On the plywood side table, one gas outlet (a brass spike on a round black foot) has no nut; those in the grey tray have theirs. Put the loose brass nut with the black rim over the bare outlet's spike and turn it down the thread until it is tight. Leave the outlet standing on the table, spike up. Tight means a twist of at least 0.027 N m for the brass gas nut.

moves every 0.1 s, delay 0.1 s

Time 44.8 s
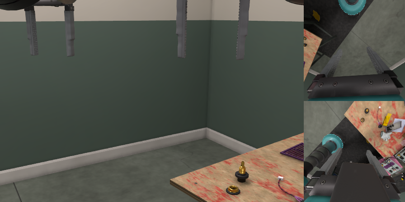C515 R526521381499600499597500475080e535490322 L445526439500600500403500525080e379476430

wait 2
R500501501
R501502502500501501500
R502504503500501502500
R502505503501501503500
R503506505501501503500e500507501 Le500500500
R503508506501502504500
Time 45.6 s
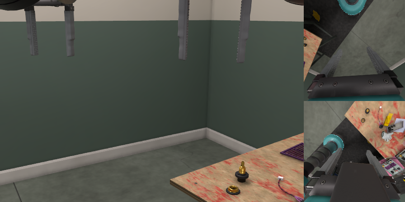C515 R527523382497600500597502474080e535491322 L445526439500600500403500525080e379476430

R504510508501502505500
R504512508501502505500e500508503
R504513510502502505500e500510505
R504514512502502505500e500509505
R505516512502502505500e500508506
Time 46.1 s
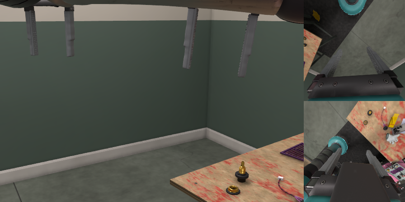C515 R529529387488599502595512471080e535495323 L445526439500600500403500525080e379477430

R505518513502502505500e499512506
R505519515501502505500e499512507
R504520516501502505500e500509510
R504521516501502504500
R504522517501501504500e500508512
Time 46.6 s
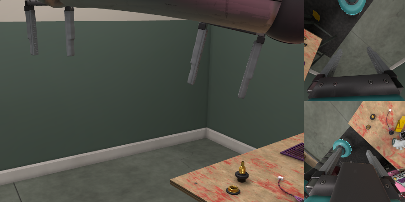C515 R531539394478598505592522468080e535499327 L445526439500600500403500525080e379476431

R504522518501500503500e500506514
R504522518501500502500e499507512
R505522517e499506513
R505521517e500501514
R506520517500499498500e500500515
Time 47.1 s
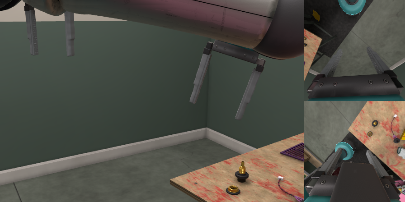C515 R533551403473596506591527468080e535504335 L445526439500600500403500525080e379476430

R507519516500498497500e499501515
R509518514500498497500e499500515
R510515513499499496500e500495516
R511513513499499495500e500494516
R513511512500498494500e499496513
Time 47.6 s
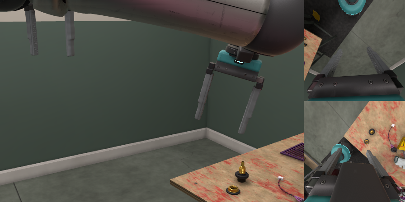C515 R537561412478597504593522470080e535503343 L445526439500600500403500525080e379476430

R514510509499498494500e499495512
R514508508499499494500e499494511
R514505508499499494500e499493510
R515503506499499494500e499493509
R515502505500499494500e500494509
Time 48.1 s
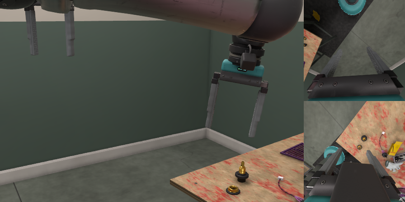C515 R544566417489599501596511473080e534500351 L445526439500600500403500525080e379476430

R513501504500499495500e500494507
R511500503500499495500e500496506
R510500503500499496500e499497504
R508500502500499497500e500496505
R505500501500500498500
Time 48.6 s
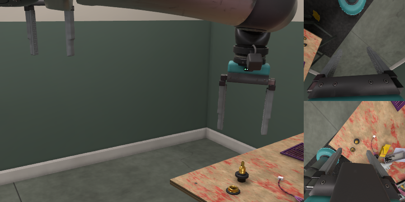C515 R551566419498600500597502475080e534498354 L445526439500600500403500525080e379476431

hold
R501499500
hold
hold
hold
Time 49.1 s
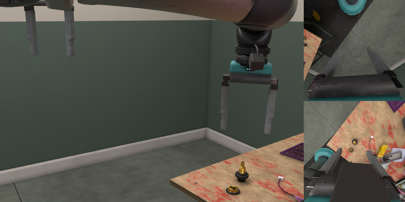C515 R553566419500600500597500475080e534497354 L445526439500600500403500525080e379476430

R500512500500500500472
R501525500500500500460
R501532500499500500460
R501533500500500500466
R500534500
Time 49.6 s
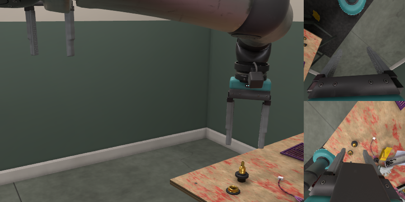C515 R553576419500600500597500475052e533500356 L445526439500600500403500525080e379476430

R500531500
R500525500
R500518500
R500509500
R500503500
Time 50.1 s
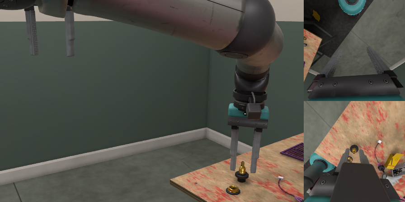C515 R553590419499600500597501475032e530507359 L445526439500600500403500525080e379476430

hold
hold
R500500501
R499500501500500500468
hold
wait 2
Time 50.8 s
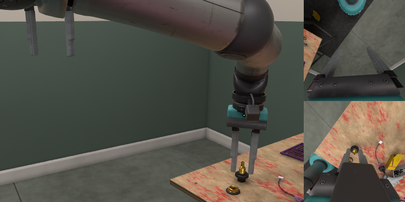C515 R553590420500600500597500475021e530507360 L445526439500600500403500525080e379476430

hold
hold
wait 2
R500487500 L504505498494495496500
R499473500 L509510496488490493494
R494461501 L512514495483486490500
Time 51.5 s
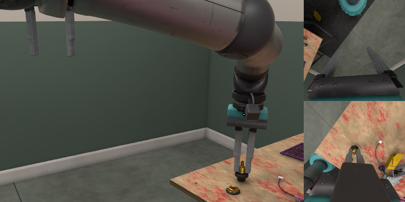C515 R553588420500600500597500475012e531506359 L446527439502600497402503522080e379477431

R488455501 L515516495480483487494
R479456503499500500500e505481492 L516517495478481486500
R469462505e503485496 L516516495478481486496
R461470507e501491501 L517515496478481486500
R456477508e500493504 L517515496478481486496
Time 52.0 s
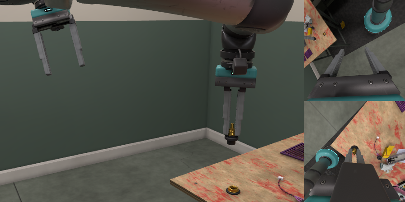C515 R544566421501600500597500475012e534497354 L454535436530589466405527485065e374491431

R454481509 L517514497478481486500
R453482509 L516514498478481486496
R452482509 L516513499478481486500
R453483509 L516514499478482486497
R454484509 L516514500478482486500
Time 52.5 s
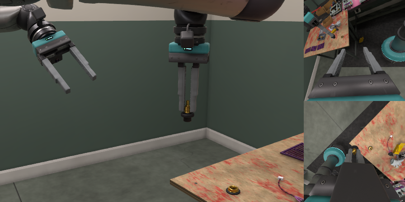C515 R520555426501600500597499475012e533495359 L463543435565559452426533441057e368510427

R455484509499500501500 L516513501478481486496
R459485508 L516510501479481486500
R465487506 L518508501479482486493
R473490505 L522506499481484488500e504529479
R480492504 L525504499483485490496e508524481
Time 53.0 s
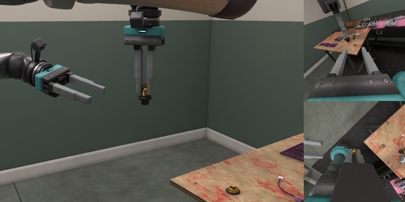C515 R497547431500600500597500475012e528494371 L472549435590520462459517410044e365530417

R488496502 L523500498487488491500e510520484
L518500498490491493500
R500500500 L510499499495495497500
hold
L500500500500500500500
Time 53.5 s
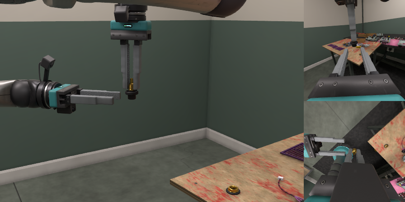C515 R491545432500600500597500475012e526493374 L482550434598500478478500402040e369539409

hold
L502500499500500500497
L508500498500500500497
L516499496500500500497
L520499496
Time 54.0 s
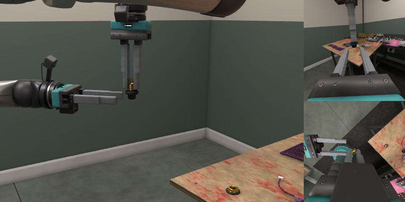C515 R491545432500600500597500475012e526493374 L485550434598500479479500402035e370540409

L520500496
L517500496
L513500496
L507500498
hold
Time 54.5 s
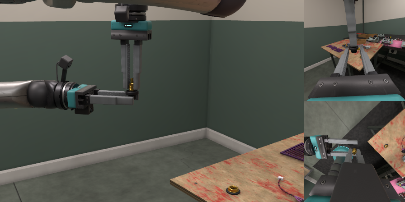C515 R491545432500600500597500475012e526493374 L494550431598500479479500402035e378540409

hold
hold
L500500500500500500465
hold
hold
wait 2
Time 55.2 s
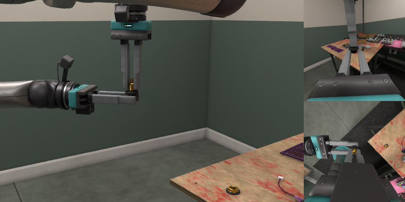C515 R491545432500600500597500475012e526493374 L494550432598500479479500402018e378540409

hold
hold
hold
R500500500500500500515
hold
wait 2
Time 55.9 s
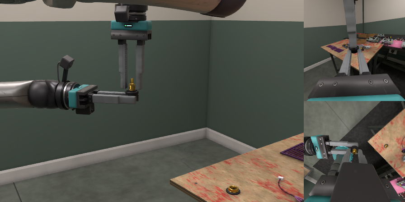C515 R491545432500600500597500475027e526493374 L494550431598500479479500402017e378540409

R501493500500500500503
R502481499
R510474496500497500503
R523473490500492500500
R534482484500487500500
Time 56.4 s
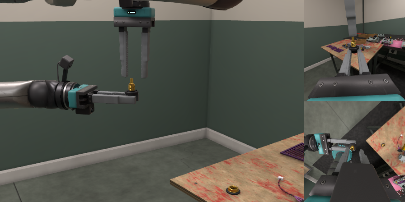C515 R494536431500600500598500478033e526491373 L494550431598500479479500402017e378540409

R541495481500485500500e516494468
R543508480500484499500
R541518482501485499500
R538527483500485500503
R535532485500486500500
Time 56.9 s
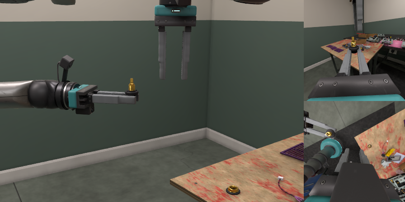C515 R516539421500600500600500505034e534489357 L494550431598500479479500402017e378540409

R533535486500487499500
R531535486500487499500
R531536486500486500500
R532536486501486500500
R531536487501487499500
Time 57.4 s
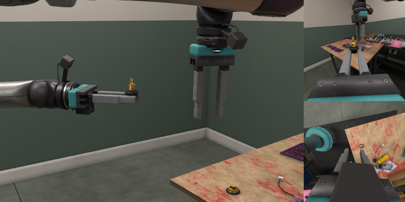C515 R532556413500600499596501528036e536493346 L494550431598500479479500402017e378540409

R528537488501487499500
R521537491500488500497
R513536495500491500500
R506531498501494499500
R502525499501496499500
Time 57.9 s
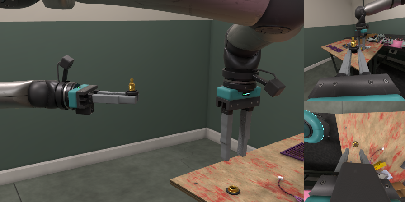C515 R545578407499600500587501550033e536498343 L494550431598500479479500402017e378540409

R500516500
R500508501
hold
hold
hold
R501508500500500500494
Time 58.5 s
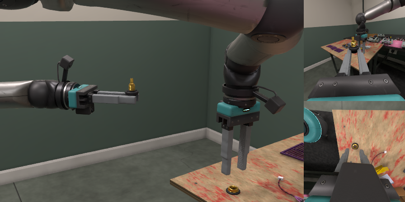C515 R545584407500600500585500552033e535500344 L494550431598500479479500402017e378540409

R502516500
R502520501
R502519501e498504508
R501515500
R500510501
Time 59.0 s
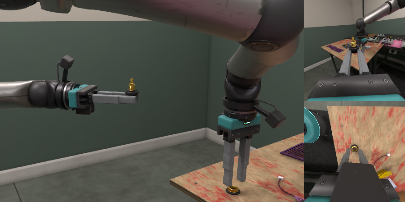C515 R546592407500600500585500552027e534503347 L494550431598500479479500402017e378540409

R500506500
hold
hold
hold
R500500500500500500497
hold
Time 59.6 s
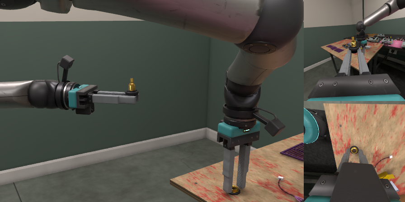C515 R546594408500600500585500552027e534504348 L494550431598500479479500402017e378540409

R500500500500500500497
hold
R500500500500500500497
hold
R500500500500500500497
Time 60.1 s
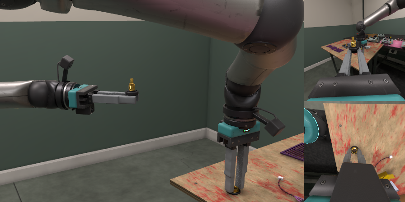C515 R546594408500600500585500552019e534504348 L494550431598500479479500402017e378540409

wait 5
R499487500500494500500
R498472500500487500500
R495461501500481500500
R491457503500475500500
R487459505500470500500
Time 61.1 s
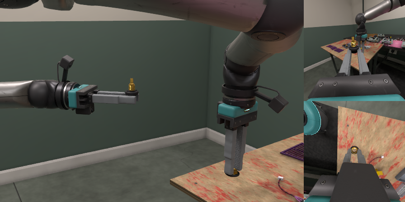C515 R544582408500600500572500570019e535500345 L494550431598500479479500402017e378540409

R484464506500466499500
R481467507500464499500
R479467508500464500500
R479467508499465500500
R479468508499465500500
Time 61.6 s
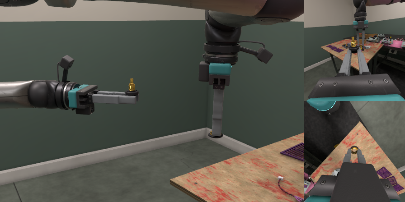C515 R535562412500600500516500599019e536495344 L494550431598500479479500402017e378540409

R478468509500464500500
R479468508500465500500e499491511
R479467508500465500500e499489511
R478468509500465500500
R477471509500464500500
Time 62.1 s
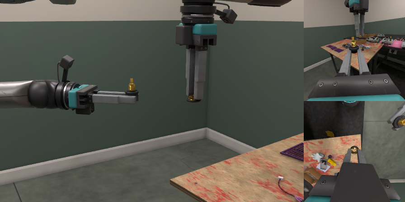C515 R524544417500600500451500587019e536490349 L494550431598500479479500402017e378540409

R476474510500464500500
R474478510500465500500
R471483512500465500500
R467489514500465500500
R464494514500466500500
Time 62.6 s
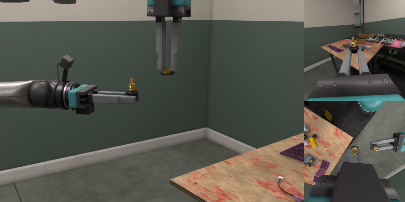C515 R511532422500600500410500544019e533488359 L494550431598500479479500402017e378540409

R466497513500469500500
R469500512500473500500e490498521
R475501511500479501500e491498518
R482501508501485501500e493499513
R490501504500492500500e495500505
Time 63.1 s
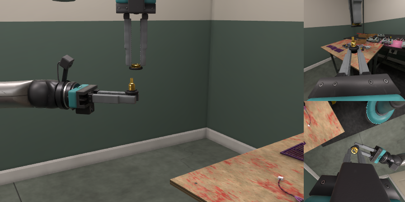C515 R493531430500600500401500489019e527487372 L494550431598500479479500402017e378539409

R497500501500497500500
hold
R501500500
R500501501
R500505504
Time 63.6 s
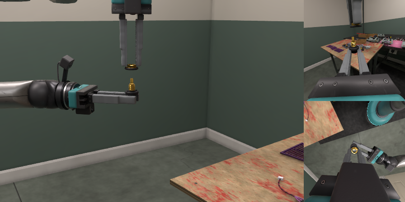C515 R491531430500600500401500484019e526487374 L494550431598500479479500402017e378540409

R500509507
R500512507
R500513504
R500513502
R500512501
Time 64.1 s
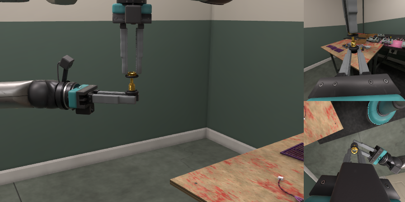C515 R491537433500600500401500484019e525489375 L494550431598500479479500402017e378540409

R500510500
R500508500
R500506500
R500505500
R500503500
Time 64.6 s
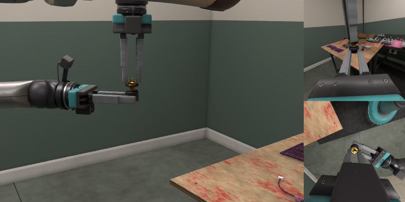C515 R491541433500600500401500484019e526491375 L494550431598500479479500402017e378540409

L500499500
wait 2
R500501500500523500500
R500501500500545500500
R500501500499554500500
R500500500499555500500e500499500
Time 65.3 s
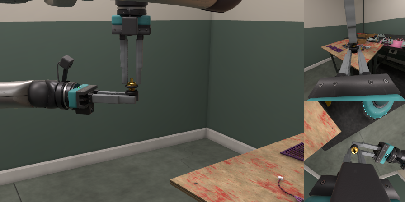C515 R491542433500600500401500516019e526492375 L494550432598500479479500402017e378540409

R500500500500554500500
R500500500500554500500
R500500500500554501500
R499500501500554501500
R499500501500555501500e499498502
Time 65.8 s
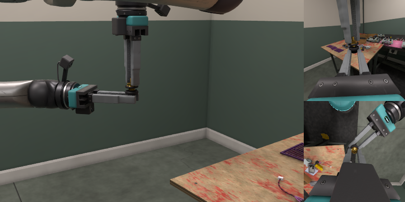C515 R491542433500600500462500592019e526492374 L494550432598500479479500402017e378540409

R499499501499555500500
R499499501500554500500
R500499501500554501500
R500500501500554501500
R500499502500555500500
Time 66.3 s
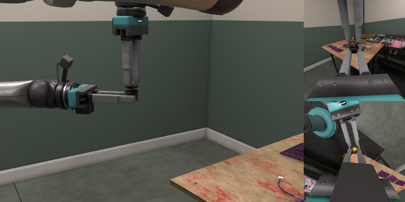C515 R491542433500600500558500581019e525493375 L493550432598500479479500402017e378540409

R500499502500555500500e500499500
R500499501500554501500
R500499501500554501500
R500500502500555500500
R500500502500555500500e501499499
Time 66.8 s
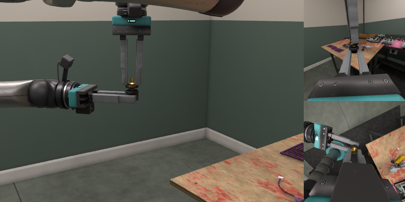C515 R491542432500600499600500504019e525493375 L494550432598500479479500402017e378539409

R501499502500554500500
R501499501500555500500
R501499502501555500500
R501499501500554500500
R501499501500554500500
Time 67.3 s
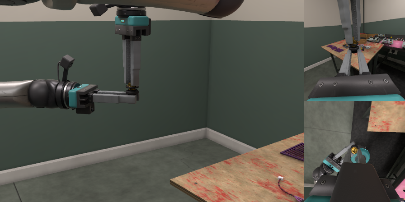C515 R491542433500600500547500412019e525494375 L494550432598500479479500402017e378540410

R501499502500555500500e500499500
R501500501500551500500
R501499501501532500500
hold
hold
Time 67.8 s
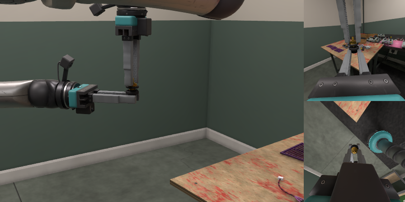C515 R491542433500600500462499408019e525494375 L494550432598500479479500402017e378540409

hold
R501500501500500500507
hold
hold
R500499500
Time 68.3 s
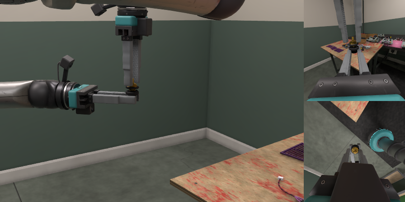C515 R491542433499600500460500408026e525494375 L494550431598500479479500402017e378540409

R500499500500488499500
R500500500501466499500
R500500500501451500500
R500500500500447500500
R500500500500447500500e501496499
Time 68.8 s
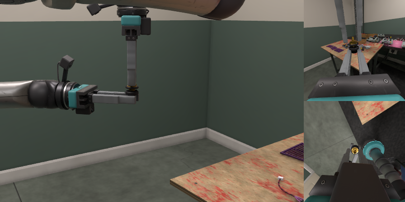C515 R491542433500600500512500401026e525494375 L494550432598500479479500402017e378540409

R500500500501447500500
R500500500501447499500
R500501500500446499500
R500500500500446500500
R500500500500446500500
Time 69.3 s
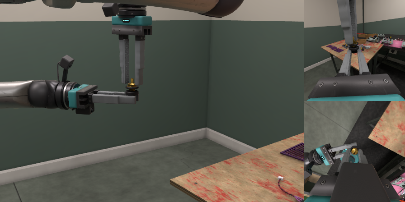C515 R491542433500600500590500456026e525493375 L494550432598500479479500402017e378540409

R500500499501446500500e501496499
R500500500501446500500
R500500500501446499500
R500500500501446499500
R500500500501446500500
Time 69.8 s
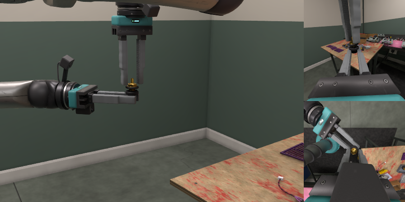C515 R491542433500600500585500553026e525493375 L494550431598500479479500402017e378540409

R500500500500446500500
R500500500500446499500e499496502
R500500500501446499500
R500499500501446500500
R500500500500446500500
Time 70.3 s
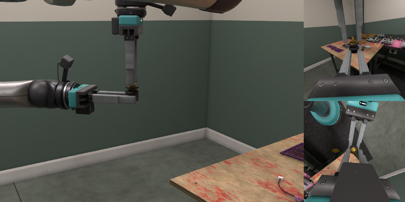C515 R491542433500600500511500599026e525492375 L494550432598500479479500402017e378540409

R500500501501446500500
R500500500501446500500
R500500500501447500500e501497499
R500500500501447500500
R500500500501446499500
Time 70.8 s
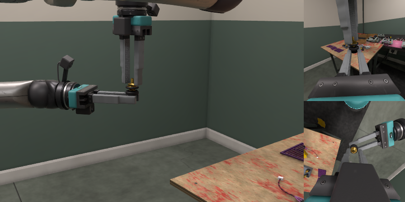C515 R491542433500600500416500554026e526492375 L494550431598500479479500402017e378540409

R500500500501446499500
R500500500500458500500
R500500500500480500500
hold
hold
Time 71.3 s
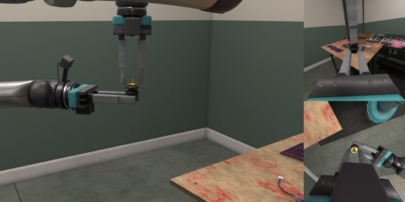C515 R491542433500600500401500489026e526492375 L494550431598500479479500402017e378540409

hold
R500500499
R500500499500500500497
R500500499
R500500500500500500497
R500500500500500500497
R500500500500500500497
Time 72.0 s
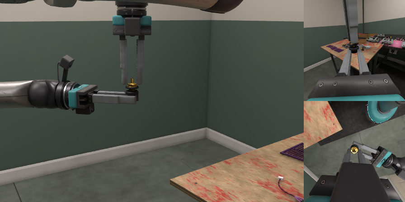C515 R491542433500600500401500489020e526492374 L494550431598500479479500402017e378540409

R500500500500500500497
R500500500500500500497
hold
R500500499499504500500
R500500499499522500500
R500500500499542500500e500498500
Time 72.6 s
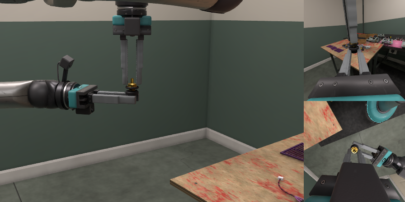C515 R491542433500600500400500495019e526492375 L494550431598500479479500402017e378540409

R500500500500552500500
R500500500500554500500
R500501500499554501500
R499500500499554501500
R499500500500554500500e501498499
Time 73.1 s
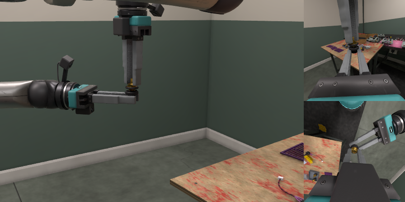C515 R491542433500600500439500579019e526492374 L494550432598500479479500402017e378540409

R499500500500554500500
R500500500499553501500
R500500501499554501500
R499500501500554500500
R499500501500554500500
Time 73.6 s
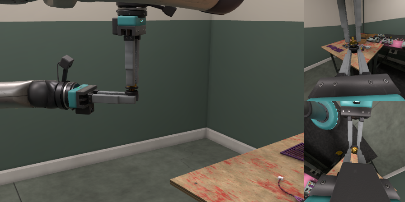C515 R491542433500600500534500594019e526492374 L494550432598500479479500402017e378540409

R500500501500554500500e500499500
R500500501500554500500
R500500501500554501500
R500500501500554501500
R500500501500554500500
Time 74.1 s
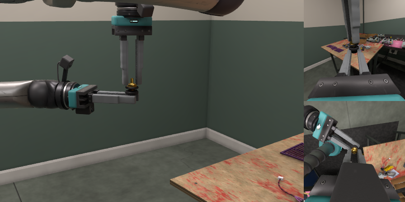C515 R491542432500600500598500522019e526493375 L494550432598500479479500402017e378540409

R500500501499554500500e500500500
R500500500500554501500
R500500501500554500500
R500500501500554500500
R500500501500553500500e500500500
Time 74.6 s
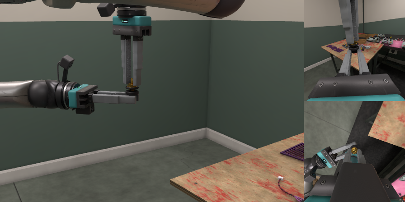C515 R491542432500600500570499429019e525494375 L494550432598500479479500402017e378540409

R500500500500554501500
R501500501500554501500
R500500501500554500500
R500500501500550500500e500500500
R500500501500532500500
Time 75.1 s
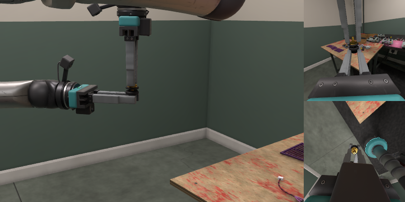C515 R491542433500600500478500402019e525495375 L494550432598500479479500402017e378540409

hold
R500500501500502500500
hold
hold
R500500500501499500507
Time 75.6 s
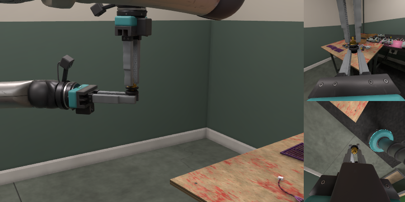C515 R491542433500600499459499409019e525494375 L494550432598500479479500402017e378540409

hold
hold
hold
R500500500500496500500
R500500500500478500500
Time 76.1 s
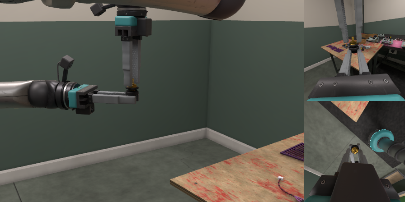C515 R491542433500600500460500408026e525494375 L494550431598500479479500402017e378540409

R500500500500458500500
R500500500500448499500
R500500500501446499500e500496501
R500500500501446500500
R500500500500446500500
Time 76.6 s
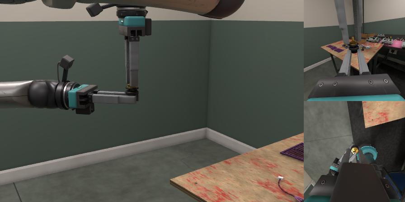C515 R491542433500600500540500408026e525494375 L494550431598500479479500402017e378540409

R500500500500446500500
R500500500501445500500
R500500499501446500500e501496499
R500500500500446499500
R500500500500446499500
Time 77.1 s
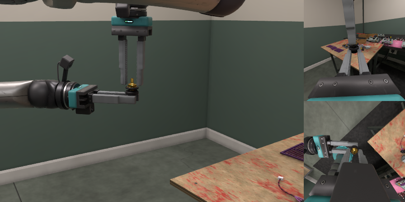C515 R491542432500600500599500485026e526493374 L494550431598500479479500402017e378540409

R500500500501446500500
R500500500501446500500
R500500500501446500500
R500500500501446499500e501496499
R500500500501446499500
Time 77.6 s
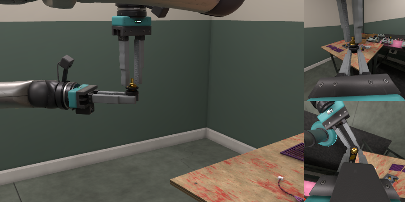C515 R491542433500600500565500576026e526493375 L494550432598500479479500402017e378540409

R500499500500446500500
R500500500500446500500
R500501500501447500500
R500501500501446499500
R500500500501446499500e501496499
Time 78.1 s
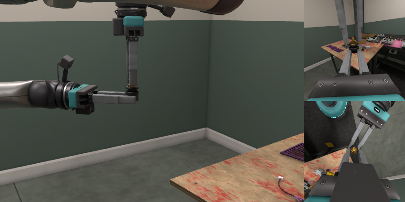C515 R491542433500600500471500596026e526493374 L494550431598500479479500402017e378540409

R500500500501446500500
R501499500500446500500
R500500500500447500500
R499500500501446500500
R500500500501450500500
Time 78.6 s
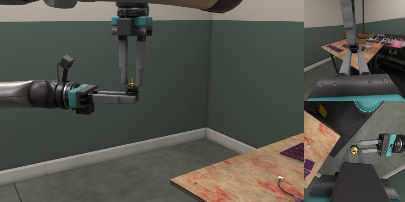C515 R491542433500600500404500526026e526492375 L494550432598500479479500402017e378540409

R501500500500469500500
R500500500500489500500
hold
hold
R500500500500500500497
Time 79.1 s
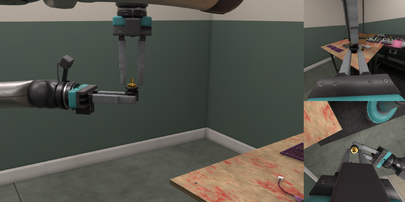C515 R491542433500600500401500489026e526492374 L494550431598500479479500402017e378540409

hold
R500500500500500500497
hold
R500500500500500500497
hold
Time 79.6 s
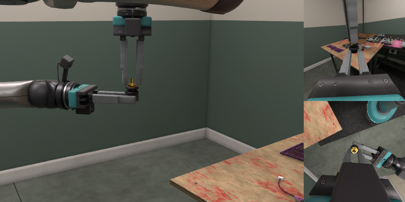C515 R491542433500600500401500489019e526492374 L494550431598500479479500402017e378540409

R500500500500504500497
R500500500500522500500e500497500
R500500500500542500500
R500500500499552500500
R500501500499554500500
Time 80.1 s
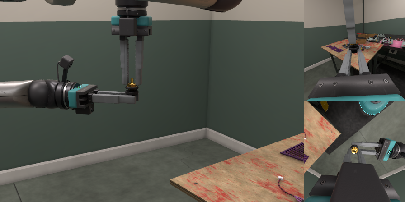C515 R491542433500600500405500530019e526492374 L494550431598500479479500402017e378539409

R500500500499554500500
R500500500500554500500e501498499
R499500500500554500500
R499500500500554501500
R499500501500553501500
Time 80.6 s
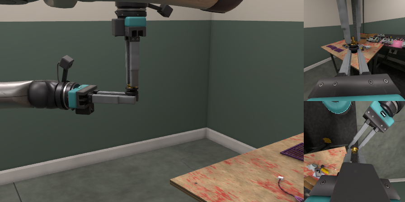C515 R491542432501600500475500597019e526492374 L494550432598500479479500402017e378540409

R500500501499554501500
R500500501499554500500
R500500501500554500500e500500500
R500500501500554500500
R500500501500554501500
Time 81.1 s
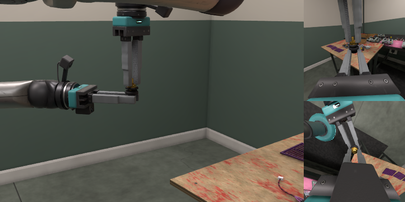C515 R491542432500600500568500573019e526493375 L494550432598500479479500402017e378540409

R500500501500554500500
R500500501500555500500e500500500
R500500501500554500500
R500500501500554500500
R500501501500554500500
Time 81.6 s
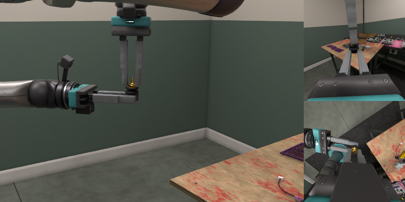C515 R491542432500600500598500481019e525493375 L494550432598500479479500402017e378540409

R500500501500554501500e501498499
R500500501500553501500
R501500501500554500500
R501500501500554500500
R501500501500554500500
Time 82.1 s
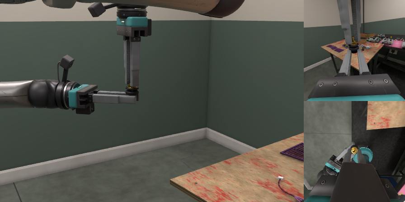C515 R491543433500600500537500407019e525494375 L494550432598500479479500402017e378540409

R501500500500554500500
R500500501500550500500
R500500501500532500500
R500500501500512500500
hold
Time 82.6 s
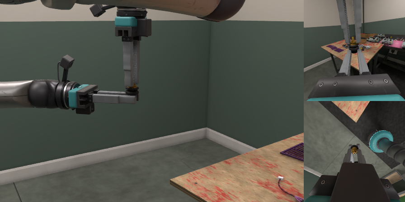C515 R491543433500600500460500408019e525495375 L494550432598500479479500402017e378540409

hold
R501500500501500500507
hold
R500500500500499500500
hold
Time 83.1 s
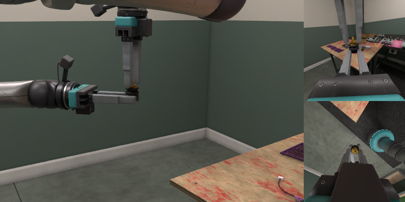C515 R491543433500600500460500409026e525495375 L494550431598500479479500402017e378540409

R499500500500496500500
R500500500500478500500e501497499
R500500500500458500500
R500500500501448500500
R500500500501446500500
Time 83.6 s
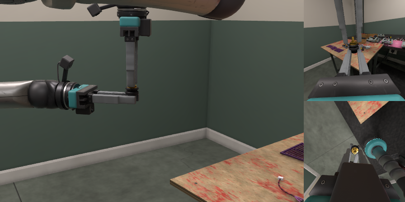C515 R491543433500600500501500400026e525494375 L494550431598500479479500402017e378540409

R501500500501446499500e501497499
R500500500500446499500
R500500500500446500500
R500500500500446500500
R500500499501446500500
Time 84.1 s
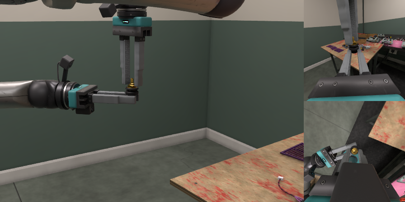C515 R491543433500600500585500448026e525494375 L494550431598500479479500402017e378540409

R499500500501446499500e501496499
R500500500501446499500
R500500500500446500500
R500500500500446500500
R500500500501446500500
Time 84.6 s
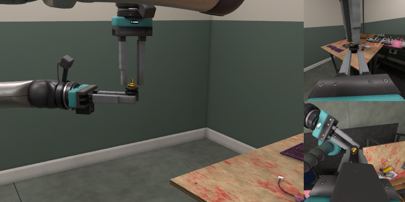C515 R491543433500600500594500535026e526493374 L494550431598500479479500402017e378540409

R500500500501447499500
R500500500501447499500e501496499
R500500500501446500500
R500500500500446500500
R500500500500446499500
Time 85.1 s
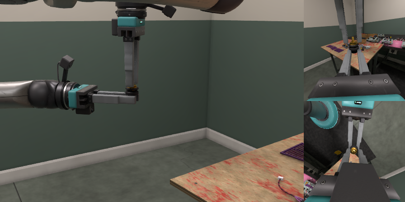C515 R491543433500600500511500599026e526492374 L494550431598500479479500402017e378540409

R500500500501446499500
R500500500501446500500
R500500500500447500500e501496499
R500500500500446500500
R500500500501446500500
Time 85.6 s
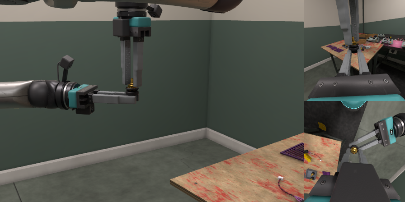C515 R491543433500600500422500562026e526492375 L494550431598500479479500402017e378540409

R500500500501447500500
R500500500501451500500
R500500500500468500500
hold
hold
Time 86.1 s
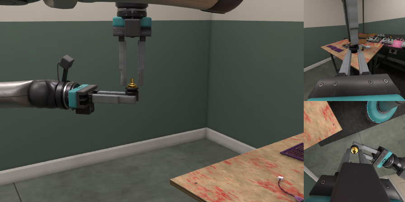C515 R491543433500600500401500489026e526492374 L494550431598500479479500402017e378540410

hold
R500500500500500500497
hold
R500500500500500500497
hold
R500500500500500500497
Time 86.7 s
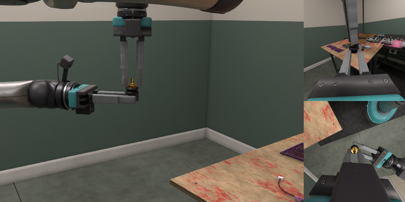C515 R491543433500600500401500488020e526492375 L494550431598500479479500402017e378540410

hold
R500500500500500500497
hold
R500500500500512500500
R500500500500534500500
R500500500500548500500e500498500
R500500500500553500500
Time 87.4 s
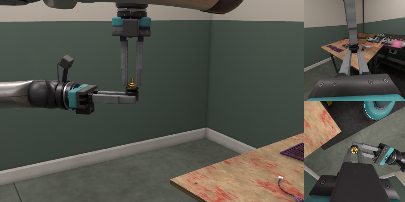C515 R491543433500600500401500512019e526492374 L494550431598500479479500402017e378540410

R500500500499554500500
R500501500499554501500
R499500500500553501500
R499500500500554500500e500499500
R499500500499554500500
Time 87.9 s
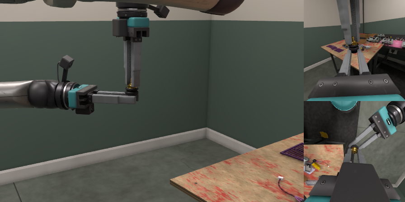C515 R491543433500600500447500585019e526493374 L494550432598500479479500402017e378540409

R500500501499554500500
R500500500500554501500
R500500501500553501500
R499500501500554500500e501498499
R499500501500554500500
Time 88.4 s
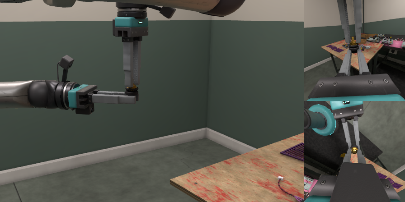C515 R491543432500600500552500585019e526493374 L494550432598500479479500402017e378540409

R500500501500554500500
R500500501500554501500
R500500501500554501500
R500500501500554500500
R500500501499554500500
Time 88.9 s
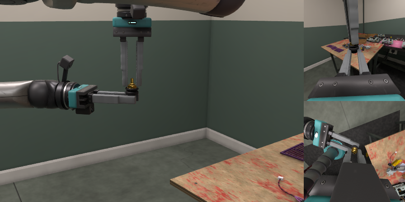C515 R491543432500600500600500502019e526493374 L494550432598500479479500402017e378540409

R500500501500554501500e500499500
R500500501500554500500
R501500500500554500500
R500501501500554500500
R501500501500554500500
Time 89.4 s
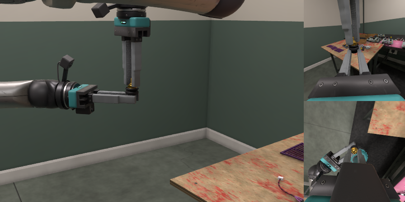C515 R491543432500600500555500416019e525494375 L494550432598500479479500402017e378540409

R500500501500554501500e501498499
R500500501500554501500
R500500500500542500500
R500500500500521500500
hold
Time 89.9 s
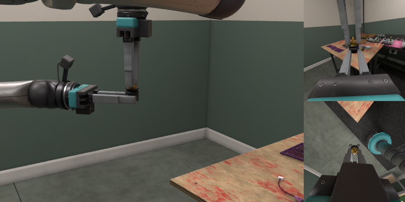C515 R491543432500600500465500406019e525494375 L494550432598500479479500402017e378540409

hold
R500500501500500500507
hold
hold
hold
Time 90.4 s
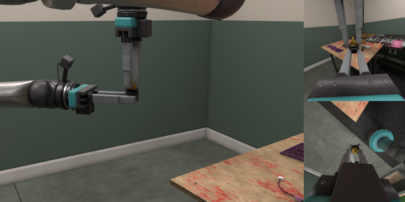C515 R491543433500600500460499408026e525494375 L494550431598500479479500402017e378540409

R501500500501496500500
R501500500501478500500
R500500499500458499500
R499500500500448499500
R499500500501446500500
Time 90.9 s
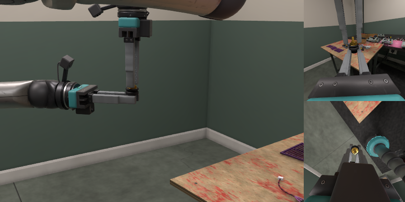C515 R491543433500600500491500400026e525494375 L494550431598500479479500402017e378540409

R500500500501446500500
R501500500500446500500e501496499
R500500500500446499500
R500500500501446499500
R500501500501446500500
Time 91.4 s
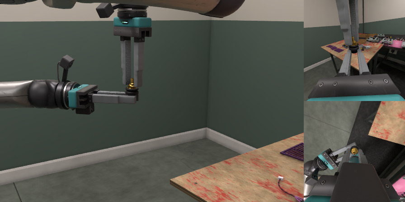C515 R491543433500600500573500432026e525493375 L494550432598500479479500402017e378540409

R500500500500446500500
R500500500500446500500
R499500500501446499500e501496499
R500500500501447499500
R500499500500446500500
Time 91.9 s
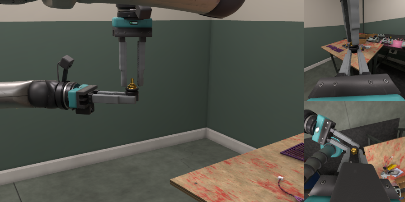C515 R491543433500600500594500535026e526493374 L494550432598500479479500402017e378540409

R500500500500446500500
R500500500501446500500
R500500500501446499500
R500500500501446499500e501496499
R500500500501446500500
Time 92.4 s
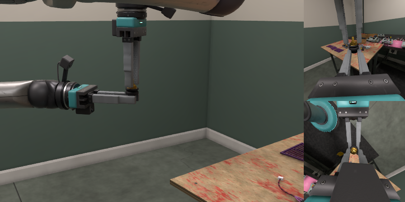C515 R491543433500600500521500598026e526493375 L494550431598500479479500402017e378540409

R501500500500447500500
R500500500500446500500
R500500500501446500500
R500500500501446500500
R500500500501446499500e501495499
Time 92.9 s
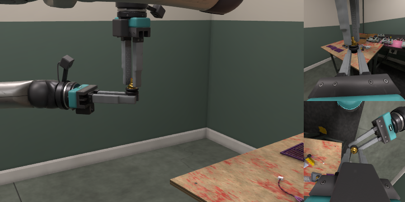C515 R491543433500600500428500570026e526492374 L494550431598500479479500402017e378540409

R500500500501446499500
R500500500501450500500
R500500500500469500500
R500500500500489500500
hold
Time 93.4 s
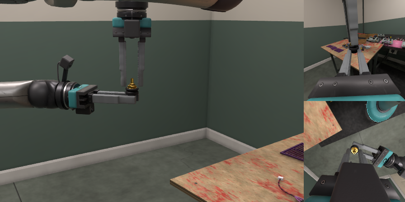C515 R491543433500600500400500490026e526492374 L494550431598500479479500402017e378540409

hold
R500500500500500500497
hold
R500500500500500500497
R500500500500501500497
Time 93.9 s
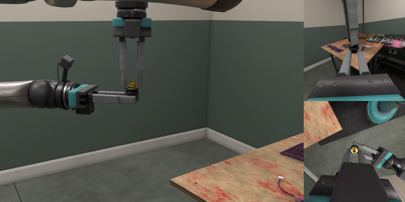C515 R491543433500600500401500488023e526492374 L494550431598500479479500402017e378540409

hold
R500500500500500500497
hold
R500500500500500500497
R500500500500503500500
R500500500500521500500
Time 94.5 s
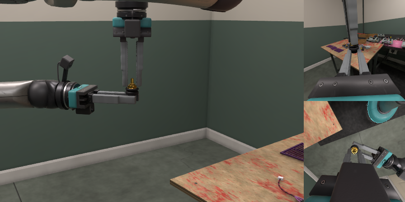C515 R491543433500600500401500489019e526492374 L494550431598500479479500402017e378540409

R500500500499541500500
R500500500499550501500
R500500500500552501500
R500500500500552500500
R499500500499551500500e500499500
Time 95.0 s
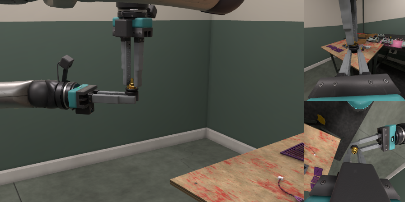C515 R491543433500600500417500555019e526492374 L494550432598500479479500402017e378540409

R499500500499552500500
R499500500500552500500
R500500500500552500500
R499500500500552501500e500500500
R499500501500552501500
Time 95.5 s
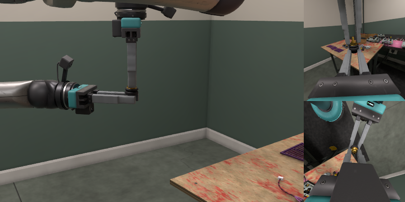C515 R491543432501600500508500600019e526493374 L494550432598500479479500402017e378540409

R499500501500552501500
R500500501500551501500
R500500501500552501500e500500500
R500500501499552500500
R500500501499552500500
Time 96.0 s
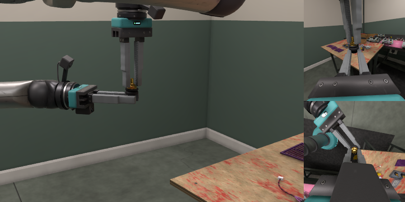C515 R491543432500600500586500550019e526493374 L494550432598500479479500402017e378540409

R500500501500553500500
R500500501501552500500e501498499
R500500501500551500500
R500500501500552501500
R501500501500552501500
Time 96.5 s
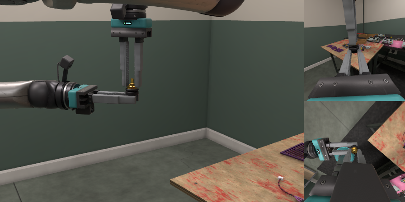C515 R491543432500600499590499457019e525493375 L494550432598500479479500402017e378540409

R501500501500548500500
R501500501500531500500
hold
hold
hold
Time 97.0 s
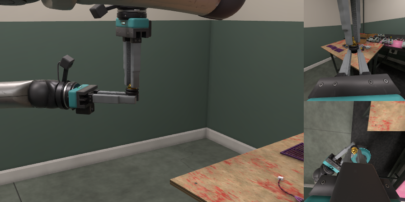C515 R491543432499600499553500415019e525494375 L494550432598500479479500402017e378540410

R501500501500512499500
R501500501500521499500
R501500501501516500500
hold
hold
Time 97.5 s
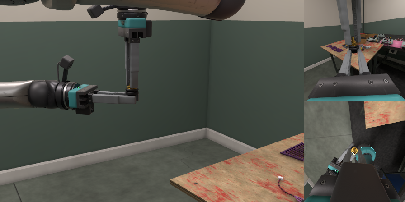C515 R491543433500600500536500407019e525495375 L494550432598500479479500402017e378540409

hold
L500500499500500500519
hold
R500500500500500500500
hold
hold
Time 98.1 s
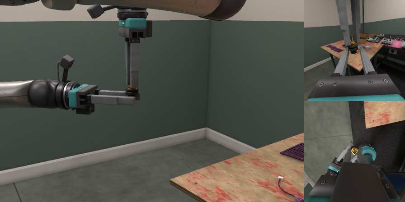C515 R491543433500600500535500406019e525495374 L494550431598500479479500402036e378540409

hold
R514499497 L488500503500500500508
R529498494 L476500506500500500518
R542501491 L471500506
R549506490e513496474 L471500506500500499515
R553509490 L474500506
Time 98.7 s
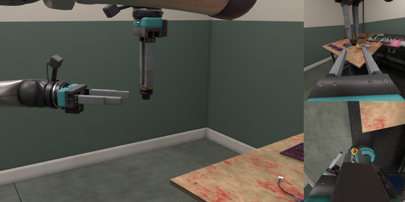C515 R499543431500600500535500406019e529494368 L487550433598500479479500402049e371540409

R553510490 L479499504
R553511490 L488500502
R552512490501500499500
R550519491501498499500
R545526492500496499500
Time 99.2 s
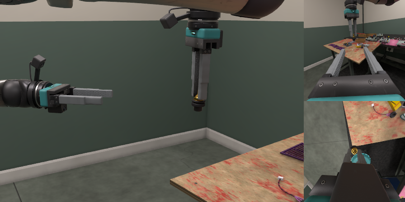C515 R531549425499600500535500406019e534494356 L476550435598500479479500402060e365540408

R538535493500492499500
R532542494500489499500
R524546495500488499500
R517547498501490500500
R511543499501494500500e495513508
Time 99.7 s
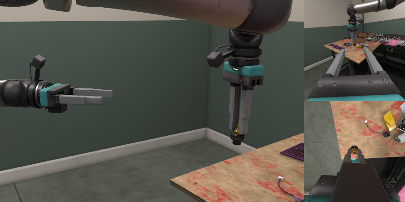C515 R550569420500600499549500413019e533500355 L477550435598500479479500402060e365540408

R506537500e495511508
R502527500
R499520500
R500511500
R500507500
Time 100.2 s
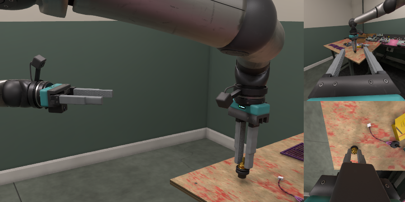C515 R553587420500600500554500416019e531506359 L477550435598500479479500402060e365540408

R500503501
hold
R500501500
hold
R500501500500500500512
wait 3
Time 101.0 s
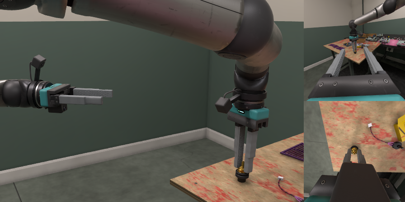C515 R553589420500600500554500416019e530507360 L476550435598500479479500402060e365540408

hold
hold
hold
hold
R500498500500500500508
R500487500
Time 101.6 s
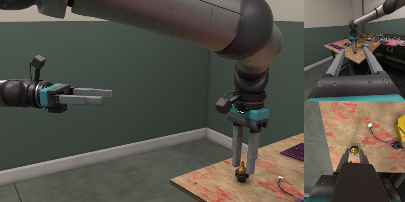C515 R553589420500600500554500416031e530507360 L477550435598500479479500402060e365540408

R500473500500500500517
R500461500
R500455499500500500524
R500456499
R500462499499500500516
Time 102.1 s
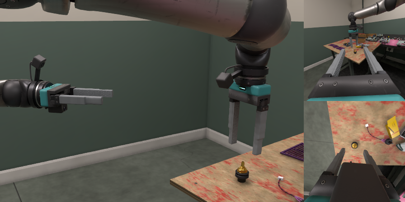C515 R553574420500600500554500416064e533501356 L477550435598500479479500402060e365540408

R500471500
R499478500
R500488500
hold
hold
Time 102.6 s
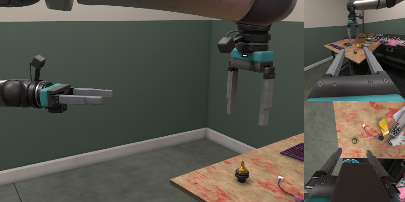C515 R553559420500600500553500415080e534496355 L477550435598500479479500402060e365540408

hold
hold
hold
hold
hold
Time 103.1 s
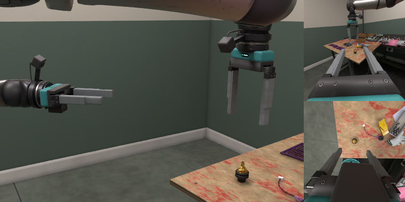C515 R553559420500600500553500415080e534496355 L477550435598500479479500402060e365540408

hold
hold
hold
hold
hold
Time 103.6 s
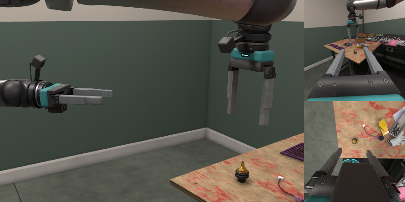C515 R553559420500600500553500415080e534496355 L477550435598500479479500402060e365540408

done
